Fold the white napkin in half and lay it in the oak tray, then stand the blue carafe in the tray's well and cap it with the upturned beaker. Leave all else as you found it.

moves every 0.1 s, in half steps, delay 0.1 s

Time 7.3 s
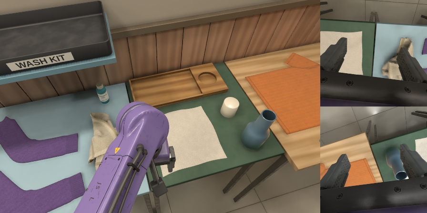C553 R610614305500600500401500486094e676562254 L491632295500600500401500486094e470581214

hold
B504500505
B515500517
B529501534
R495504509 L495506507 B543502549
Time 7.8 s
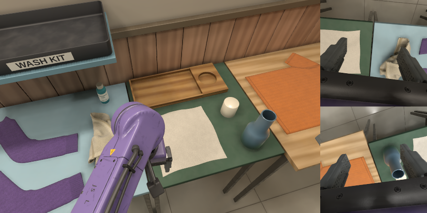C553 R604614311500600501402500481094e672562264 L486631295500600501402500481094e468581214

B553503559
R493502506 L495504502 B558503565
L496500498 B559504567
B557503564
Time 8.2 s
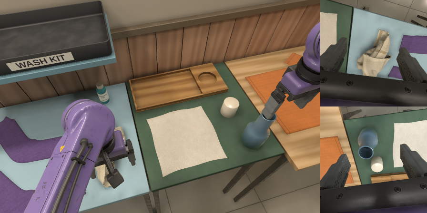C553 R573615336500600500407500463094e650562301 L461632297500600500407500463094e459581213

B550503556
B540502545
B527501531
L505496497 B513501513
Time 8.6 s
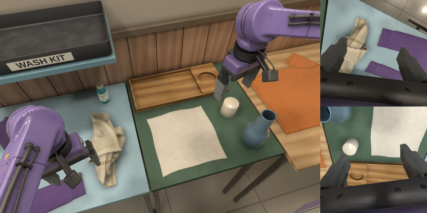C553 R548615349501600500413500450094e630562326 L442632295500600500413500450094e453581211

R510496495 B510501495
L507494498 B521500475
L502500507 B535499458
R497508516 B541499451
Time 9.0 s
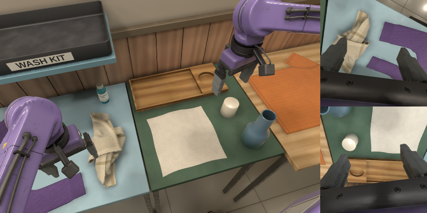C553 R552613356500600501411500455094e631562330 L443631309500600501411500455094e448581227

B538499457
B526500470
R505492486
R501492484 L504492483
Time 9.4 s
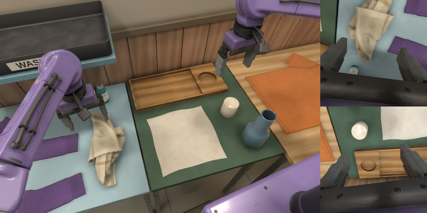C553 R558615372500600499407500464094e635562335 L445632335500600499407500464094e443580250

hold
hold
hold
hold
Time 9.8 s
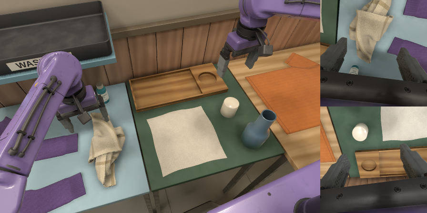C553 R557615370500600500407500463094e634562335 L444632332500600500407500463094e443580248

hold
hold
R501500498
L499502502
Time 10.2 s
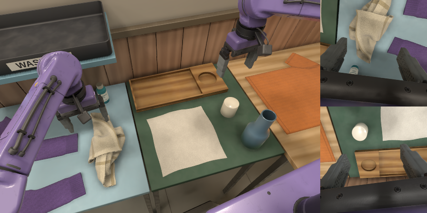C553 R558614369500600500407500463094e634562335 L444632332500600500407500463094e443580248

hold
hold
hold
E487505
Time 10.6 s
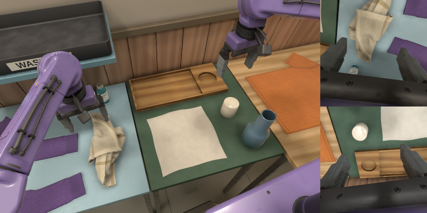C553 R558614369500600500407500463094e634562335 L444632332500600500407500463094e443580248

E464515
E442523
E437525
E454518
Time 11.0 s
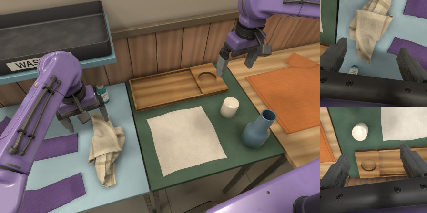C553 R558614370500600500407500463094e634562335 L444632332500600500407500463094e443581248

hold
hold
hold
hold
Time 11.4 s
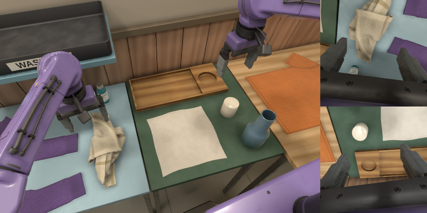C553 R558614369500600500407500463094e634562335 L444632332500600500407500463094e443581248

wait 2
R499506498500506500500 L506502500500506500500
R499512496500512500500 L514508502500512500500
R496524493500524500500 L524516503500524500500
R495532490500534500496 L534522504500534500496
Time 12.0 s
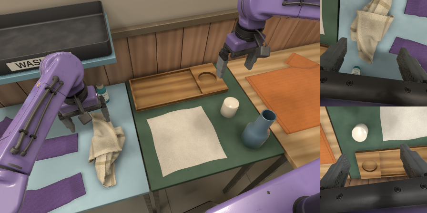C553 R557616369500600500405500469094e634562334 L446633332500600500405500469094e443581249

R493540488500542500500 L543526504500542500500
R492544485500546500495e494492492 L546528506500546500497
R492546485500548500500e492494493 L548530506500548500500
R492546485500548500500 L548528506500548500500
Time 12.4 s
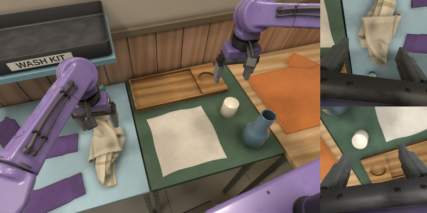C553 R556624367500600500400500496088e632560333 L454638333500600500400500496088e442582250

R492544485500548500500 L548530506500548500500
R494544486500548500496 L548530506501548498496
R494546486500548500500 L548530506501548498500e494516519
R493546488499548502500 L546530506500548500500
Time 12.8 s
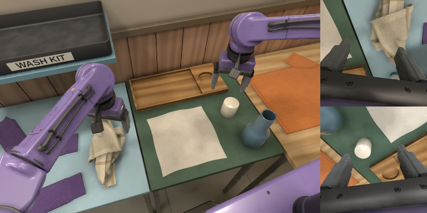C553 R555632364500600500403500526084e629558331 L463643334500600500403500525084e441584254

R491546487500548500500e481492492 L548528506500548500500
R492544485502548501496 L548528506500548500496
R492544485500548500500 L548530506501548498500
R492544485500546500500 L546530506501548498500
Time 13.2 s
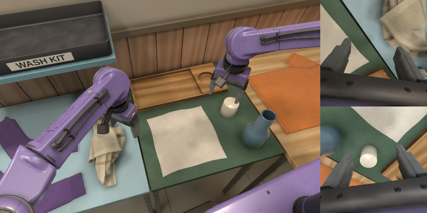C553 R553640362500600500415500553080e625557329 L471648336500600500415500552080e441586258

R492546485500546500500 L546530506501548498500
R492546485502548501496e470492489 L548530506500548500496
R494544486501548502500 L548530506500548500500
R494544486499548502500 L548530506502548501500e501514530
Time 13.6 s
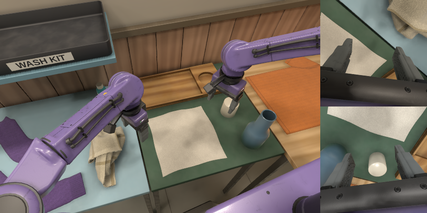C553 R552648359500600500434500575076e620555327 L479654337500600500434500575076e442587263

R494546486500548500500 L548528506502548501500e503516532
R490546484500546500496 L548530506500546500495e504516535
R490550484500544500500 L550532507500544500500
R491552483500540500500 L555534506501540498500
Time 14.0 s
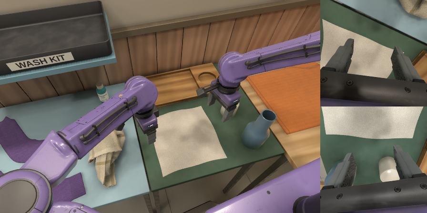C553 R550657356500600500458500591072e612554325 L488659338499600500458500591071e443589269

R494546486500530500500 L551532505501530498500
R495538488500520500500 L543524504501520498500
R496522493 L526514504500510500500
hold
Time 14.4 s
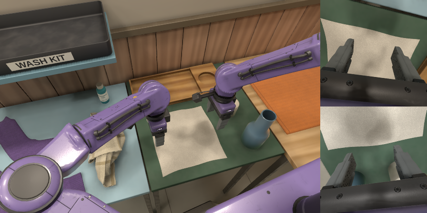C553 R549664354500600500472500596072e606555324 L495664339500600500472500596071e445590275

hold
R501500498 L500500500
hold
R500502500500500500493 L500502500500500500494
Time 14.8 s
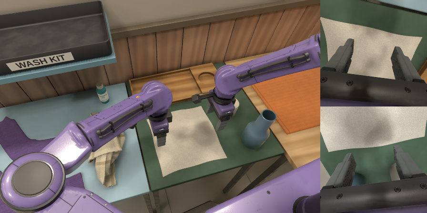C553 R549664354500600500472500596072e606555324 L496664339500600500472500596071e445590275

R499510502 L500510500
R499522502500502500483 L500522500500500500486
R500544500 L498544499
R500562500500500500491e472522523 L498562499500500500490e494530513
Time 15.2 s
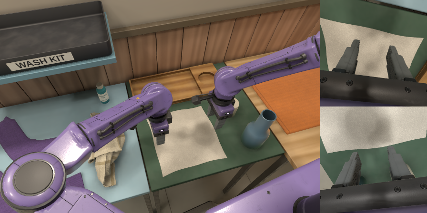C553 R549667354500600500473500596051e604556325 L496668339500600500472500596052e445592276

R500570500e469526528 L498570499e493536515
R498566501e469526526 L500566500
R498552499 L500552500
R500538500 L500538500
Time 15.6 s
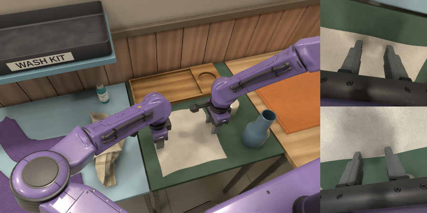C553 R549679354501600500472501596042e598561330 L496679339500600499472500596042e444597279

R500524500 L500524500
R500516500 L500516500
hold
R500506500500500500497 L500508500500500500497
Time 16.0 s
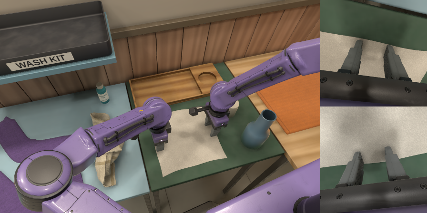C553 R549682354500600500472500596042e596562331 L496682339500600500472500596042e444598279

hold
hold
hold
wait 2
R500508500500500500490 L499508502500500500490
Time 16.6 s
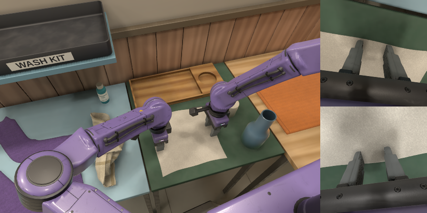C553 R549682354500600500472500596040e596562331 L496682339500600500472500596039e444598279

R500508500500500500490 L499508502500500500490
hold
hold
R499508502499500502490 L499508502501500498490
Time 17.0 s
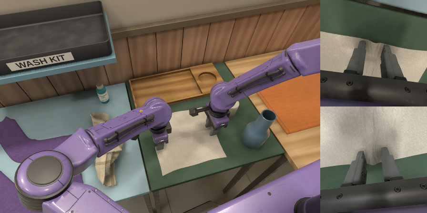C553 R549682354500600500472500596030e596562330 L496682339499600500472500596031e444598279

R499508502499500502490 L499508502501500498490
hold
hold
R501508504500500500490 L499508502500500500490
R501506504500500500490 L499508502500500500490
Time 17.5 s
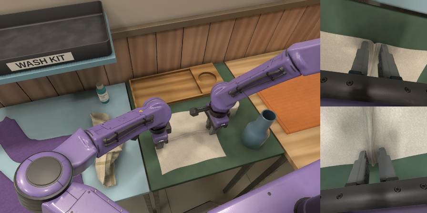C553 R549682354500600500472500596022e597562331 L496682339500600500472500596022e444598279

R501504504500500500490 L499506502500500500491
R499504502500500500494 L497504503500500500494
R499502502500500500494
L498504501500500500495
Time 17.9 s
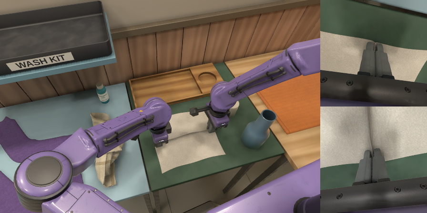C553 R549682354500600500472500596003e597562330 L496682339500600500472500596005e444598279

R499498504 L499500502
R499492502 L499492502
R499478502 L499480502
R500464500 L500464500
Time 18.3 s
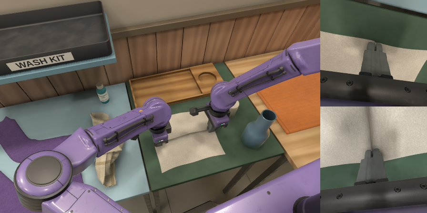C553 R549681354500600500472500596002e598561330 L496681339500600500472500596002e444598279

R501458498 L501458498
R501464498 L501462498
R500476500 L500476500
hold
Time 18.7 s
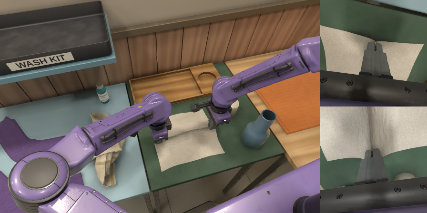C553 R549674354500600500472500596002e601558327 L496674339500600501472499596002e444594277

hold
hold
hold
R500486500e511496499 L500484500
R500466500e521490494 L500466500e498492491
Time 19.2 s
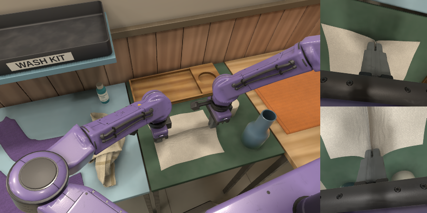C553 R549673354500600500472500596002e601558327 L496674339500600500472500596002e445594277

R499436502e535480481 L499436502e500480485
R500412506502502501500e542474471 L498414506502500501500e503470482
R494404525508502502500e539474468 L492404525510500503500e508464486
R488408547514500502500e527480473 L487408548517500505500e511468491
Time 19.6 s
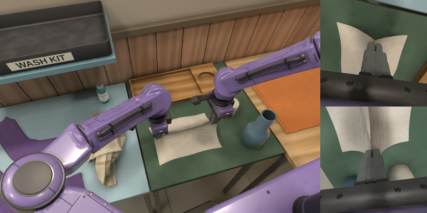C553 R549662355499600501473499596002e608554323 L495662340500600501472499596002e445589274

R481422578524500505500e508490481 L480422580529502509500e512478502
R473436605529500507500 L472434606538502512500e513488512
R469452622533500508500 L467452624544500513500e511500520
R467466630535500509500 L466466632547500512500e510510528
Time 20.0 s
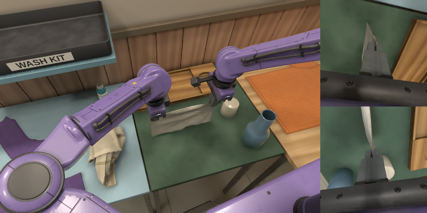C553 R545648369496599515473485595002e608553321 L492648354495598519473481594002e447587276

R465484636536502511500 L465484638548500513500e510518535
R464498640536502511500 L463496643548502513500e511526539
R463506643536500511500 L462506645548502513500e514532544
R463510643537500509500 L462510645548502513500e517538549
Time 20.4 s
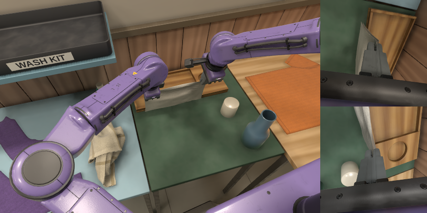C553 R539645393490593535475464590002e601558326 L485645378488589544476454585002e450590283

R463510643537500509500 L462512645548500513500e520538550
R464510641537500509500 L464512641548500514500e526542554
R466512634536500511500 L466514634546502514500e530544553
R469518618533500510500 L470518619540502512500e530544547
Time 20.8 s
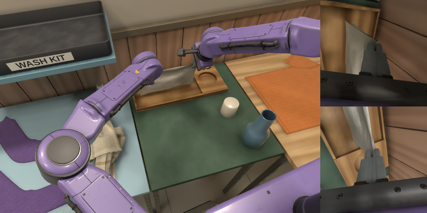C553 R532647418486583553478445580002e591567333 L479647403481572567480431570002e454597293

R478530579 L481528578e523538536
R490542534 L492540533510500503500
R502552486496500499500 L504552487490500497500
R512558453485500495500 L513560456475500492500
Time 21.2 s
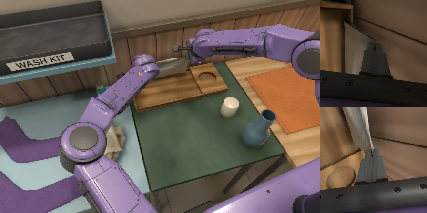C553 R529652430483577562480436574002e586574337 L475653416479562575484422560002e457602297

R517562436477500493500 L517562436464502489500
R519562430473500494500 L519562430457500489500e493504494
R519562431473500494500 L519562431455500489500e495508496
R518560434473500494500 L518562432455500489500e499512502
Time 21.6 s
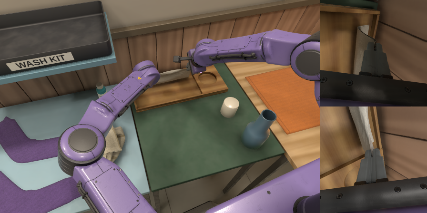C553 R532663420486585551478447582002e587573337 L478663405484578561480437575002e456603296

R517558438473500492500 L517560436457500489500
R515556444475500492500 L515556444461500490500
R511546455481500494500 L513544456469500493500
R509532469487500496500 L509530469477500493500
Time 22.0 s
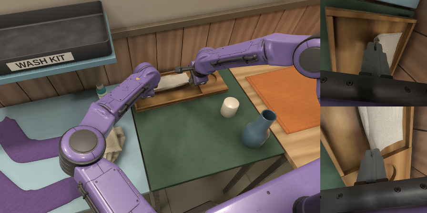C553 R535673409490592538476461589002e589575340 L481673395489591540476458588002e457605297

R505516483492500498500 L505516483
R502506492496500499518 L502508492494500498518
hold
hold
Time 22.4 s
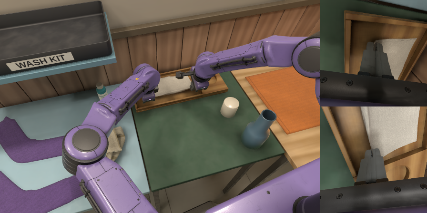C553 R536676406491594534476465591020e589575340 L482676392491594533475466591020e457605298

hold
hold
L500498500
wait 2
R501492498 L501492498
R502482494500500500505 L500482494500500500505
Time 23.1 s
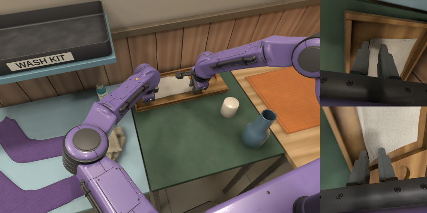C553 R536676406491594533476465591020e589575340 L482676392491594533476466591020e457605298

R502464486498498501500 L503464484
R506446475498494501512e533464487 L502446473500500500511e482474476
R511430455494488500500e551454482 L503430455e472466460
R517420438490480499512e567446478 L500420437500500500513e466460448
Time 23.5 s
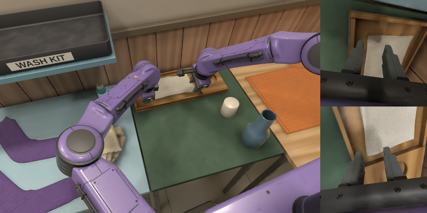C553 R536668402490594532473467590037e594569338 L482668388491594533476466591036e454601294

R522414421484472499500e582448477 L498418422498500499500
R530414413482468499507e594452478 L498422416496500499506
R547420408480464498500e607458478 L498438416490500497500
R561428408480464498505e616468476 L497458420487500496506
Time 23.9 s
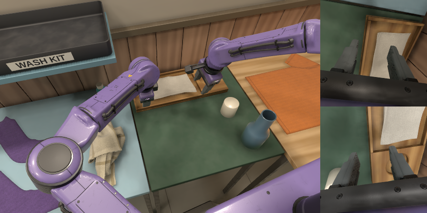C553 R542653388486597521457475587056e610560334 L482655374492594532475467591055e448594283

R574436407480462498500e623478474 L496474424482500497500
R580440407480462498505e623488473 L495484427478500496505
R585442407478462497500e622498470 L497488428478500496500
R587442407477464499504e620508469 L497490428479500494503
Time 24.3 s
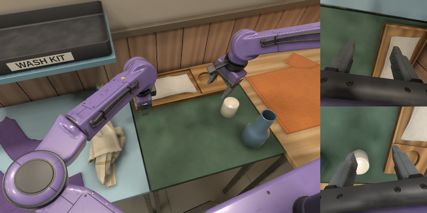C553 R555642372484598506438485577066e631557329 L481651361494597521475478594066e445591275

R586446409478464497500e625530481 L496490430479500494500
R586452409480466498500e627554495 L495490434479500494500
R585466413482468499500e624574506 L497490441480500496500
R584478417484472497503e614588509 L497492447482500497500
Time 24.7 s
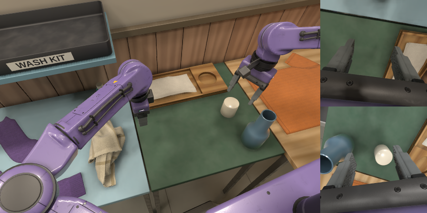C553 R570633356484598491423493564070e654565326 L481649349498599510474489596069e443590270

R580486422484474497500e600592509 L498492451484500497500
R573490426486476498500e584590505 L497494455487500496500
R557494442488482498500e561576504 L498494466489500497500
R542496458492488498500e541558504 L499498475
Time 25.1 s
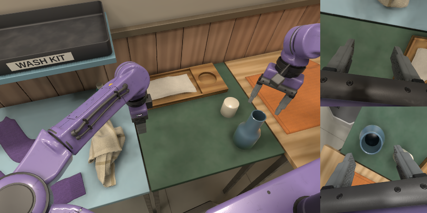C553 R583631343486597482415498552073e670580327 L481648341500600502474498597069e442589266

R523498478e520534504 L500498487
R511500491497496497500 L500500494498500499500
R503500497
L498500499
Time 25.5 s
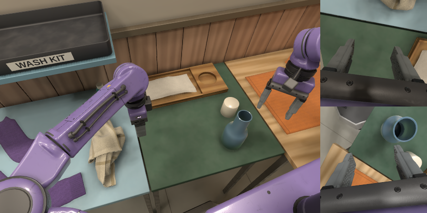C553 R586631340488597480413500550073e673585327 L481647339500600500474500597069e441589265

hold
R498500499
R490500499500504500500
R477500499500510500500e486492512
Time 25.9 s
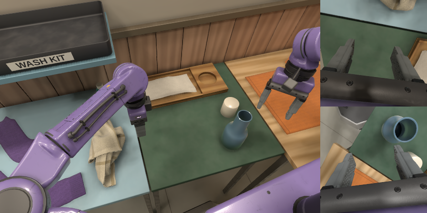C553 R585631340488597479413500550073e672584328 L480647340500600500474500597069e441589265

R454500501500518500500e472484523
R435500501499524502500
R423502500499528502500
R421504499499530502500
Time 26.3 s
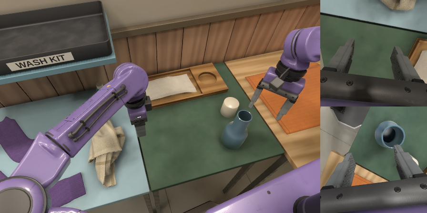C553 R576631340485597481420500561073e665579331 L480647340500600500474500597069e441589265

R435514499500526500500
R454524501500518500500
R475540501
R489554501501504502500
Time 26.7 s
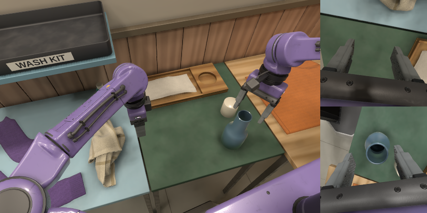C553 R566635340484597482428501570073e657573334 L480647339500600500474500597069e441589265

R498564499501502502500
R500564500
R500552500
R500538500
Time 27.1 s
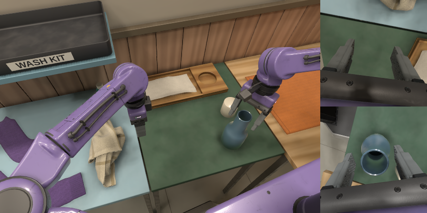C553 R566646340483597483429500570073e656575336 L480647340500600500474500597069e441589265

R500522500
R501510498500500500460
R500504500500500500460
R500502500500500500460
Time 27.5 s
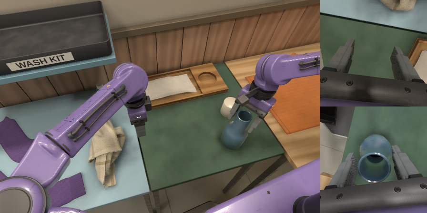C553 R566648340483597483429500571047e656576337 L480647340500600500474500597069e441589265

R500502500500500500490
R500502500500500500490
R500502500500500500490
R500500500
R500494500
R500484500
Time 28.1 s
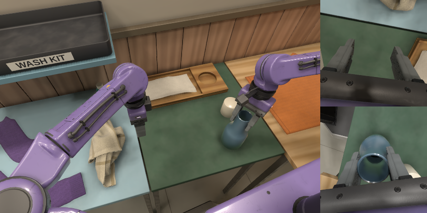C553 R566648340483597483429500571047e656576337 L480648340500600500474500597069e441589265

R500468500
R501456498e507494490
R500456500
R500466500
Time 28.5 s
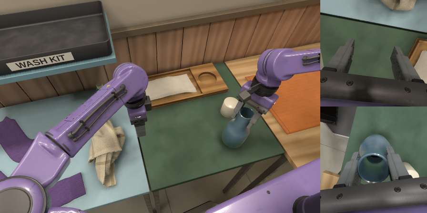C553 R566642340483597483429500570047e657575335 L480647340500600500474500597069e441589265

R500480500
R500490500
hold
hold
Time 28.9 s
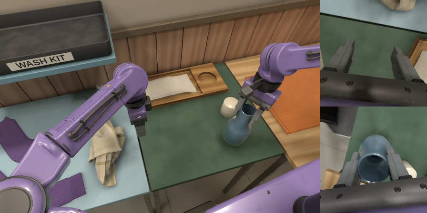C553 R566640340483597483429500571047e657574335 L480647340500600500474500597069e441589265

hold
R499486510500502500500
R497472524500506500500
R492450546500514500500
R490436566500520500500
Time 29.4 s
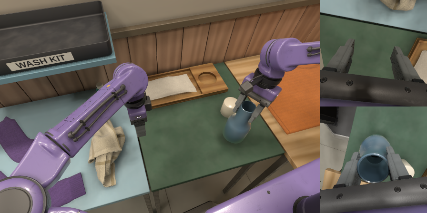C553 R565636344482597483432500573047e656573334 L480647340500600500474500597069e441589265

R485436590502524501500e476484503
R483450606502528501500e467488513
R481470619502532501500e458494523
R480486628500536500500e450496527
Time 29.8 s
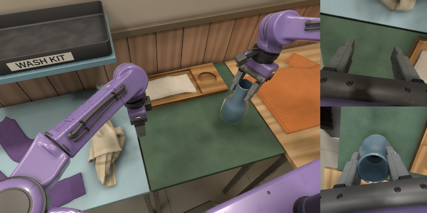C553 R562627361480597486444500583047e651570336 L480647340500600500474500597069e441589265

R479496632500536500500e445500531
R481500632502538501500e440502534
R480500634502538501500e435506535
R481500632502538501500e431512535
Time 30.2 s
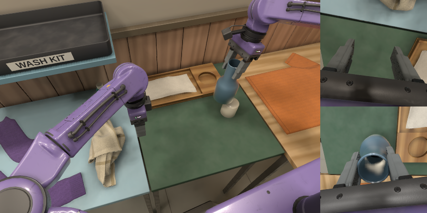C553 R559626384477597491464501593047e640570341 L480647340500600500474500597069e441589265

R480504630502536501500e426518538
R479512623502534501500e424526538
R484524610502530501500e430532537
R488538597502528501500e438540538
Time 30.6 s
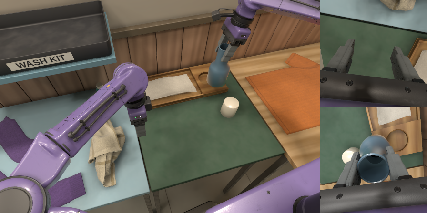C553 R555628406476597496484500599047e627575348 L480648340500600500474500597069e441589265

R490548583502524501500
R491554572500520500500
R491546556500516500500
R493532538
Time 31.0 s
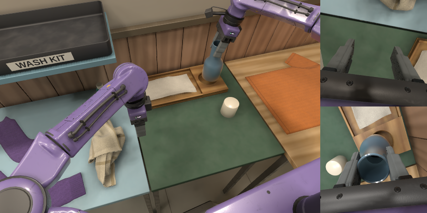C553 R553636420476597499497501600047e618582353 L480647340500600500474500597069e441589265

R496516520502506499500
hold
hold
hold
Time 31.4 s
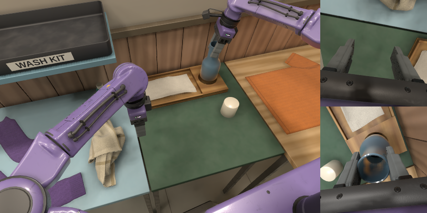C553 R553639422476597500500500600047e616584354 L480647340500600500474500597069e441589265

hold
R500500500
R500502500498500501500
R498510501
R498516501
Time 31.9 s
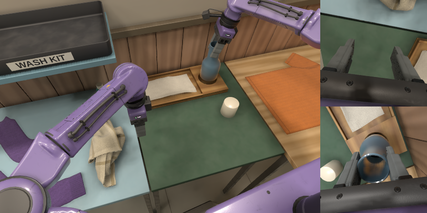C553 R553639422476597499500501600047e615585354 L480647340500600500474500597069e441589265

R498526501
R500528500
R501526498
R501522498
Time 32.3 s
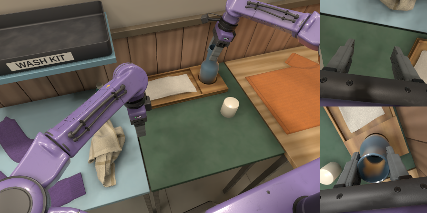C553 R552644423476597499500501600047e615586355 L480648340500600500474500597069e441589265

R500516500
R500510500
hold
hold
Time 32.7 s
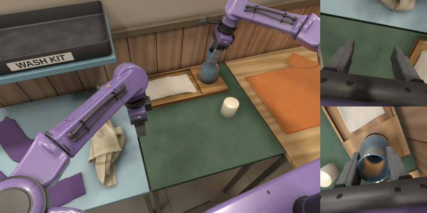C553 R552646423476597499500501600047e615587355 L480647339500600500474500597069e441589265

hold
R502502501498500499525
hold
hold
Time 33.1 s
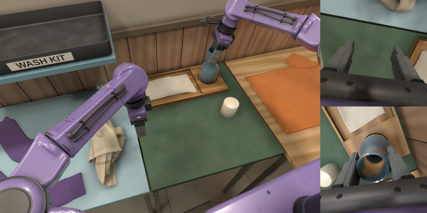C553 R553647423476597499500501600072e615587356 L480647340500600500474500597069e441589265

R500496500
R498484499
R499468498
R501444496
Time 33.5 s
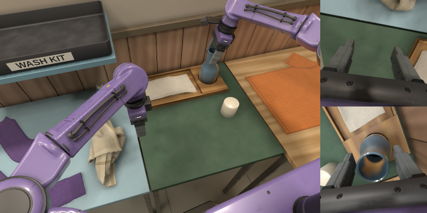C553 R552645423476597499500501600072e615586355 L480647340500600500474500597069e441589265

R503428490500500500504
R510428474e524466482
R517444451500500500505e552456474
R528470423
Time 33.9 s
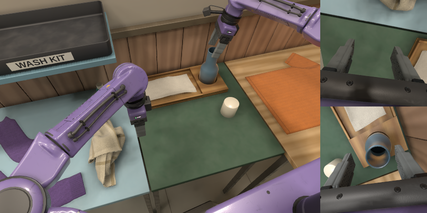C553 R554633419476597499500501600081e618580352 L480648340500600500474500597069e441589265

R534496402502500501503e585434448
R539522393e575430437
R539542393e569444439
R538558396
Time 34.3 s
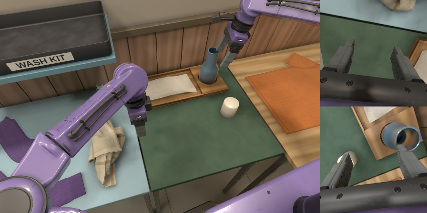C553 R560635401476597501500499600084e632569342 L480647339500600500474500597069e441589265

R536566400498500499504
R536570402
R535570406e551494469
R528570421e539500481
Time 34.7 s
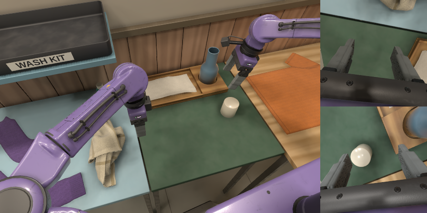C553 R566647384476597500500500600088e642566335 L480647340500600500474500597069e441589265

R520566439e526504491
R512556466e510506501
R507542483
R502524494
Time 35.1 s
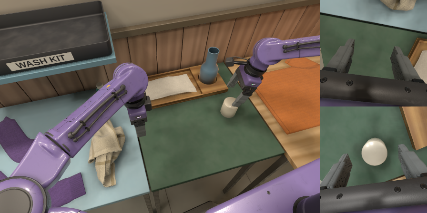C553 R569657376476597500500500600088e645567335 L480647340500600500474500597069e441589265

hold
hold
hold
R500508500
R500522500
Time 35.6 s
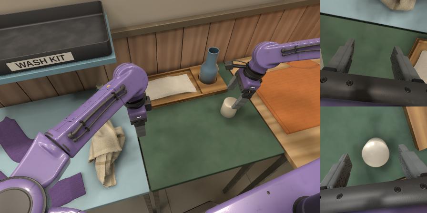C553 R569658376476597500500500600088e645567335 L480647340500600500474500597069e441589265

R500542500
R500558500e472502517
R500568500e466504521
R500568500e463504520
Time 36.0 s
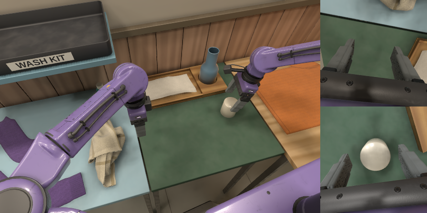C553 R569666376476597500500500600088e641568338 L480647340500600500474500597069e441589265

R500556500e466504517 L500500500
R500540500e472500510
R500522500
R500508500502500501460
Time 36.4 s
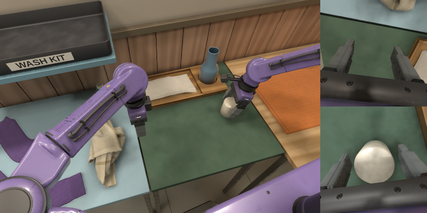C553 R569675376476597500500500600088e636568341 L480647340500600500474500597069e441589265

R502504501502500501460
R502502501500500500460
R500502500500500500490
R500502500500500500490
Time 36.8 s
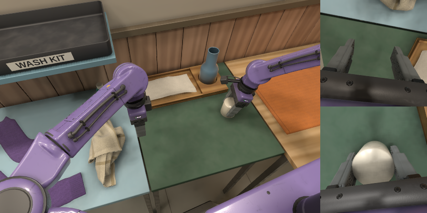C553 R569676376476597500500500600062e635568341 L480647339500600500474500597069e441589265

R500502500500500500490
hold
R500494500
R500486500
R500468500
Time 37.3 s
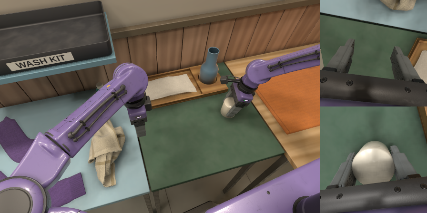C553 R569675376476597500500500600062e636568340 L480648340500600500474500597069e441589265

R501456498
R501458498
R500468500
R500482500
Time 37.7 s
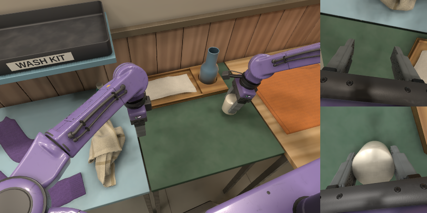C553 R569669376476597500500500600062e638565337 L480647340500600500474500597069e441589265

hold
R500496500
hold
hold
R498486508500502500500
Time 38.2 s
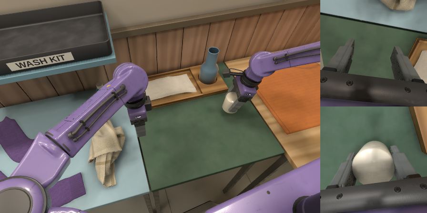C553 R569667376476597500500500600062e638565336 L480647340500600500474500597069e441589265

R495470517500504500500
R488444532500506500500e504496495
R484420547500508500500e500494494
R481402557500510500500e493492494
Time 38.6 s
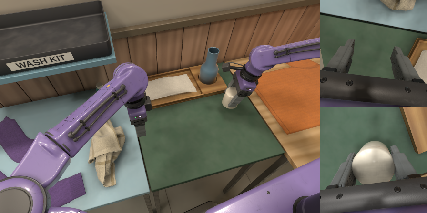C553 R567659381476597501503500600062e638564336 L480647340500600500474500597069e441589265

R479394563500512500500e483488493
R476392564500512500500e476490497
R476392564500512500500e469490499
R476396564502512501500e461494505
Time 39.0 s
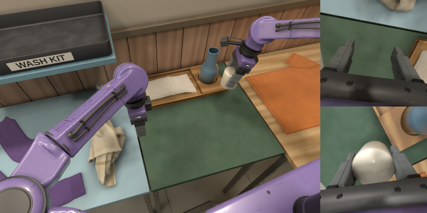C553 R564641392476597502510500599062e634563335 L480647340500600500474500597069e441589265

R475404568502512501500e455500509
R475426576500514500500e442508520
R471450583500514500500e427516528
R468474591500512500500e419530538
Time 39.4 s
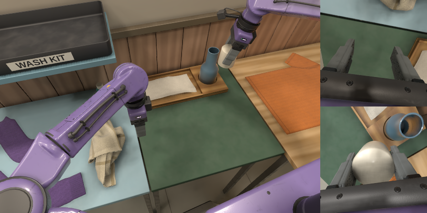C553 R559626405476597504518501598062e624563338 L480647339500600500474500597069e441589265

R467490595502512501500
R470502585502510501500
R477508570502508501500
R484512545502506501500
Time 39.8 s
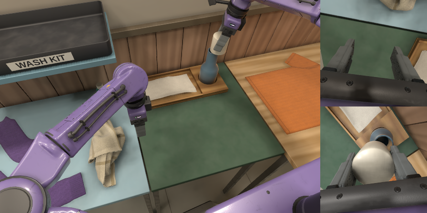C553 R554626420477597505524501597062e611572346 L480648340500600500474500597069e441589265

R493512523
R498508508
hold
hold
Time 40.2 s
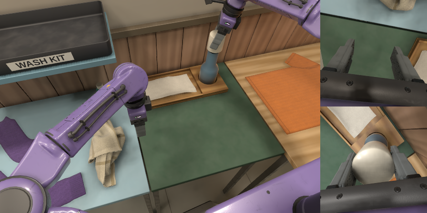C553 R553627423476597506526500597062e609575348 L480647340500600500474500597069e441589265

hold
R500502500
R500506500
R499518502
R499530502
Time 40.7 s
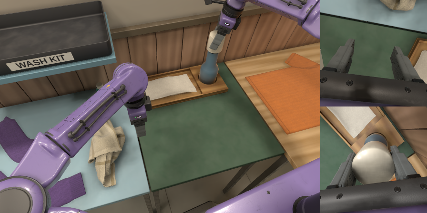C553 R553628423476597506526500597062e609575348 L480647340500600500474500597069e441589265

R499546502
R500554500
R500558500
R500556500
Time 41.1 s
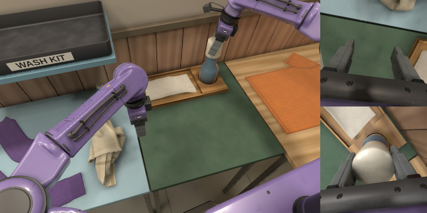C553 R552637423477597506526500597062e609576349 L480647340500600500474500597069e441589265

R500548500
R501538498
R500524500
R501514498
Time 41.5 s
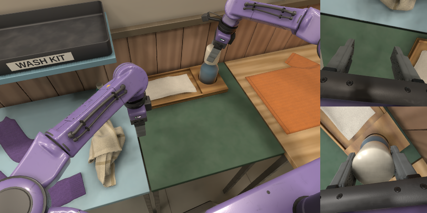C553 R552645423477597506526500597062e609578350 L480647340500600500474500597069e441589265

R500506500
hold
hold
R500502500500500500526
R500500500
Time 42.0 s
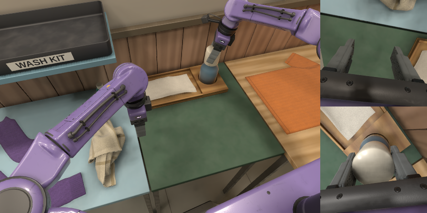C553 R552645423477597506526500597062e609578350 L480647340500600500474500597069e441589265

hold
R500496500
R500486500e506500502
R500472500
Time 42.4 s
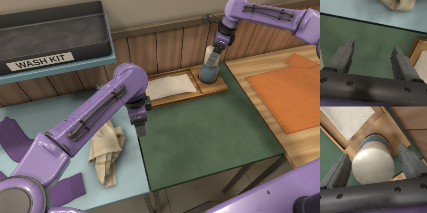C553 R552645423477597506526500597088e609578350 L480647340500600500474500597069e441589265

R500450500
R502432494
R510426482
R523434465500500500503
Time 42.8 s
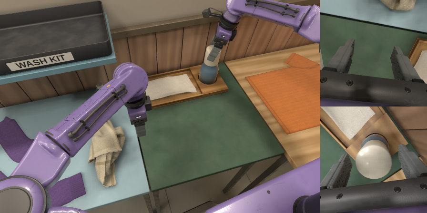C553 R553636423476597506526500597088e610575348 L480647340500600500474500597069e441589265

R539456441
R554474418498500499503e561426435
R564488405
R568494399
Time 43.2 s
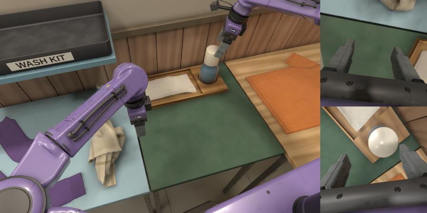C553 R560629413477597506526500597092e620563338 L480647340500600500474500597069e441589265

R566496399
R562498406
R550498425e560476441
R535500446
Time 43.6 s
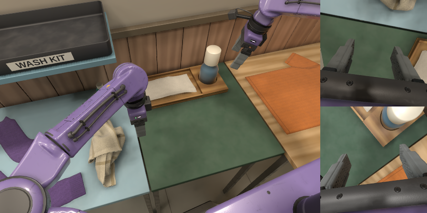C553 R571628396476597507526500597092e633555325 L480647340500600500474500597069e441589265

R519500470
hold
hold
hold
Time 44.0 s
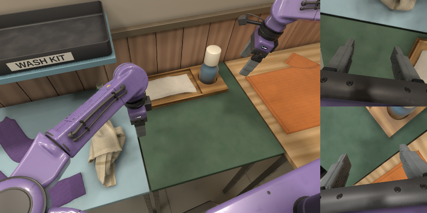C553 R574628391477597506526500597092e636554322 L480647340500600500474500597069e441589265

hold
hold
hold
hold
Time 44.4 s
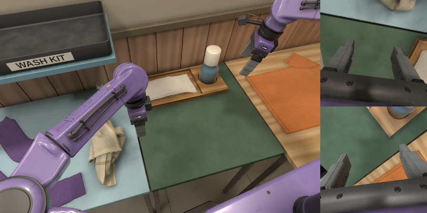C553 R574628390477597506526500597092e636554322 L480647340500600500474500597069e441589265

hold
hold
hold
hold
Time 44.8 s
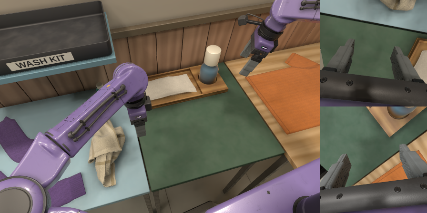C553 R574628390477597506526500597092e636554322 L480647340500600500474500597069e441589265

done
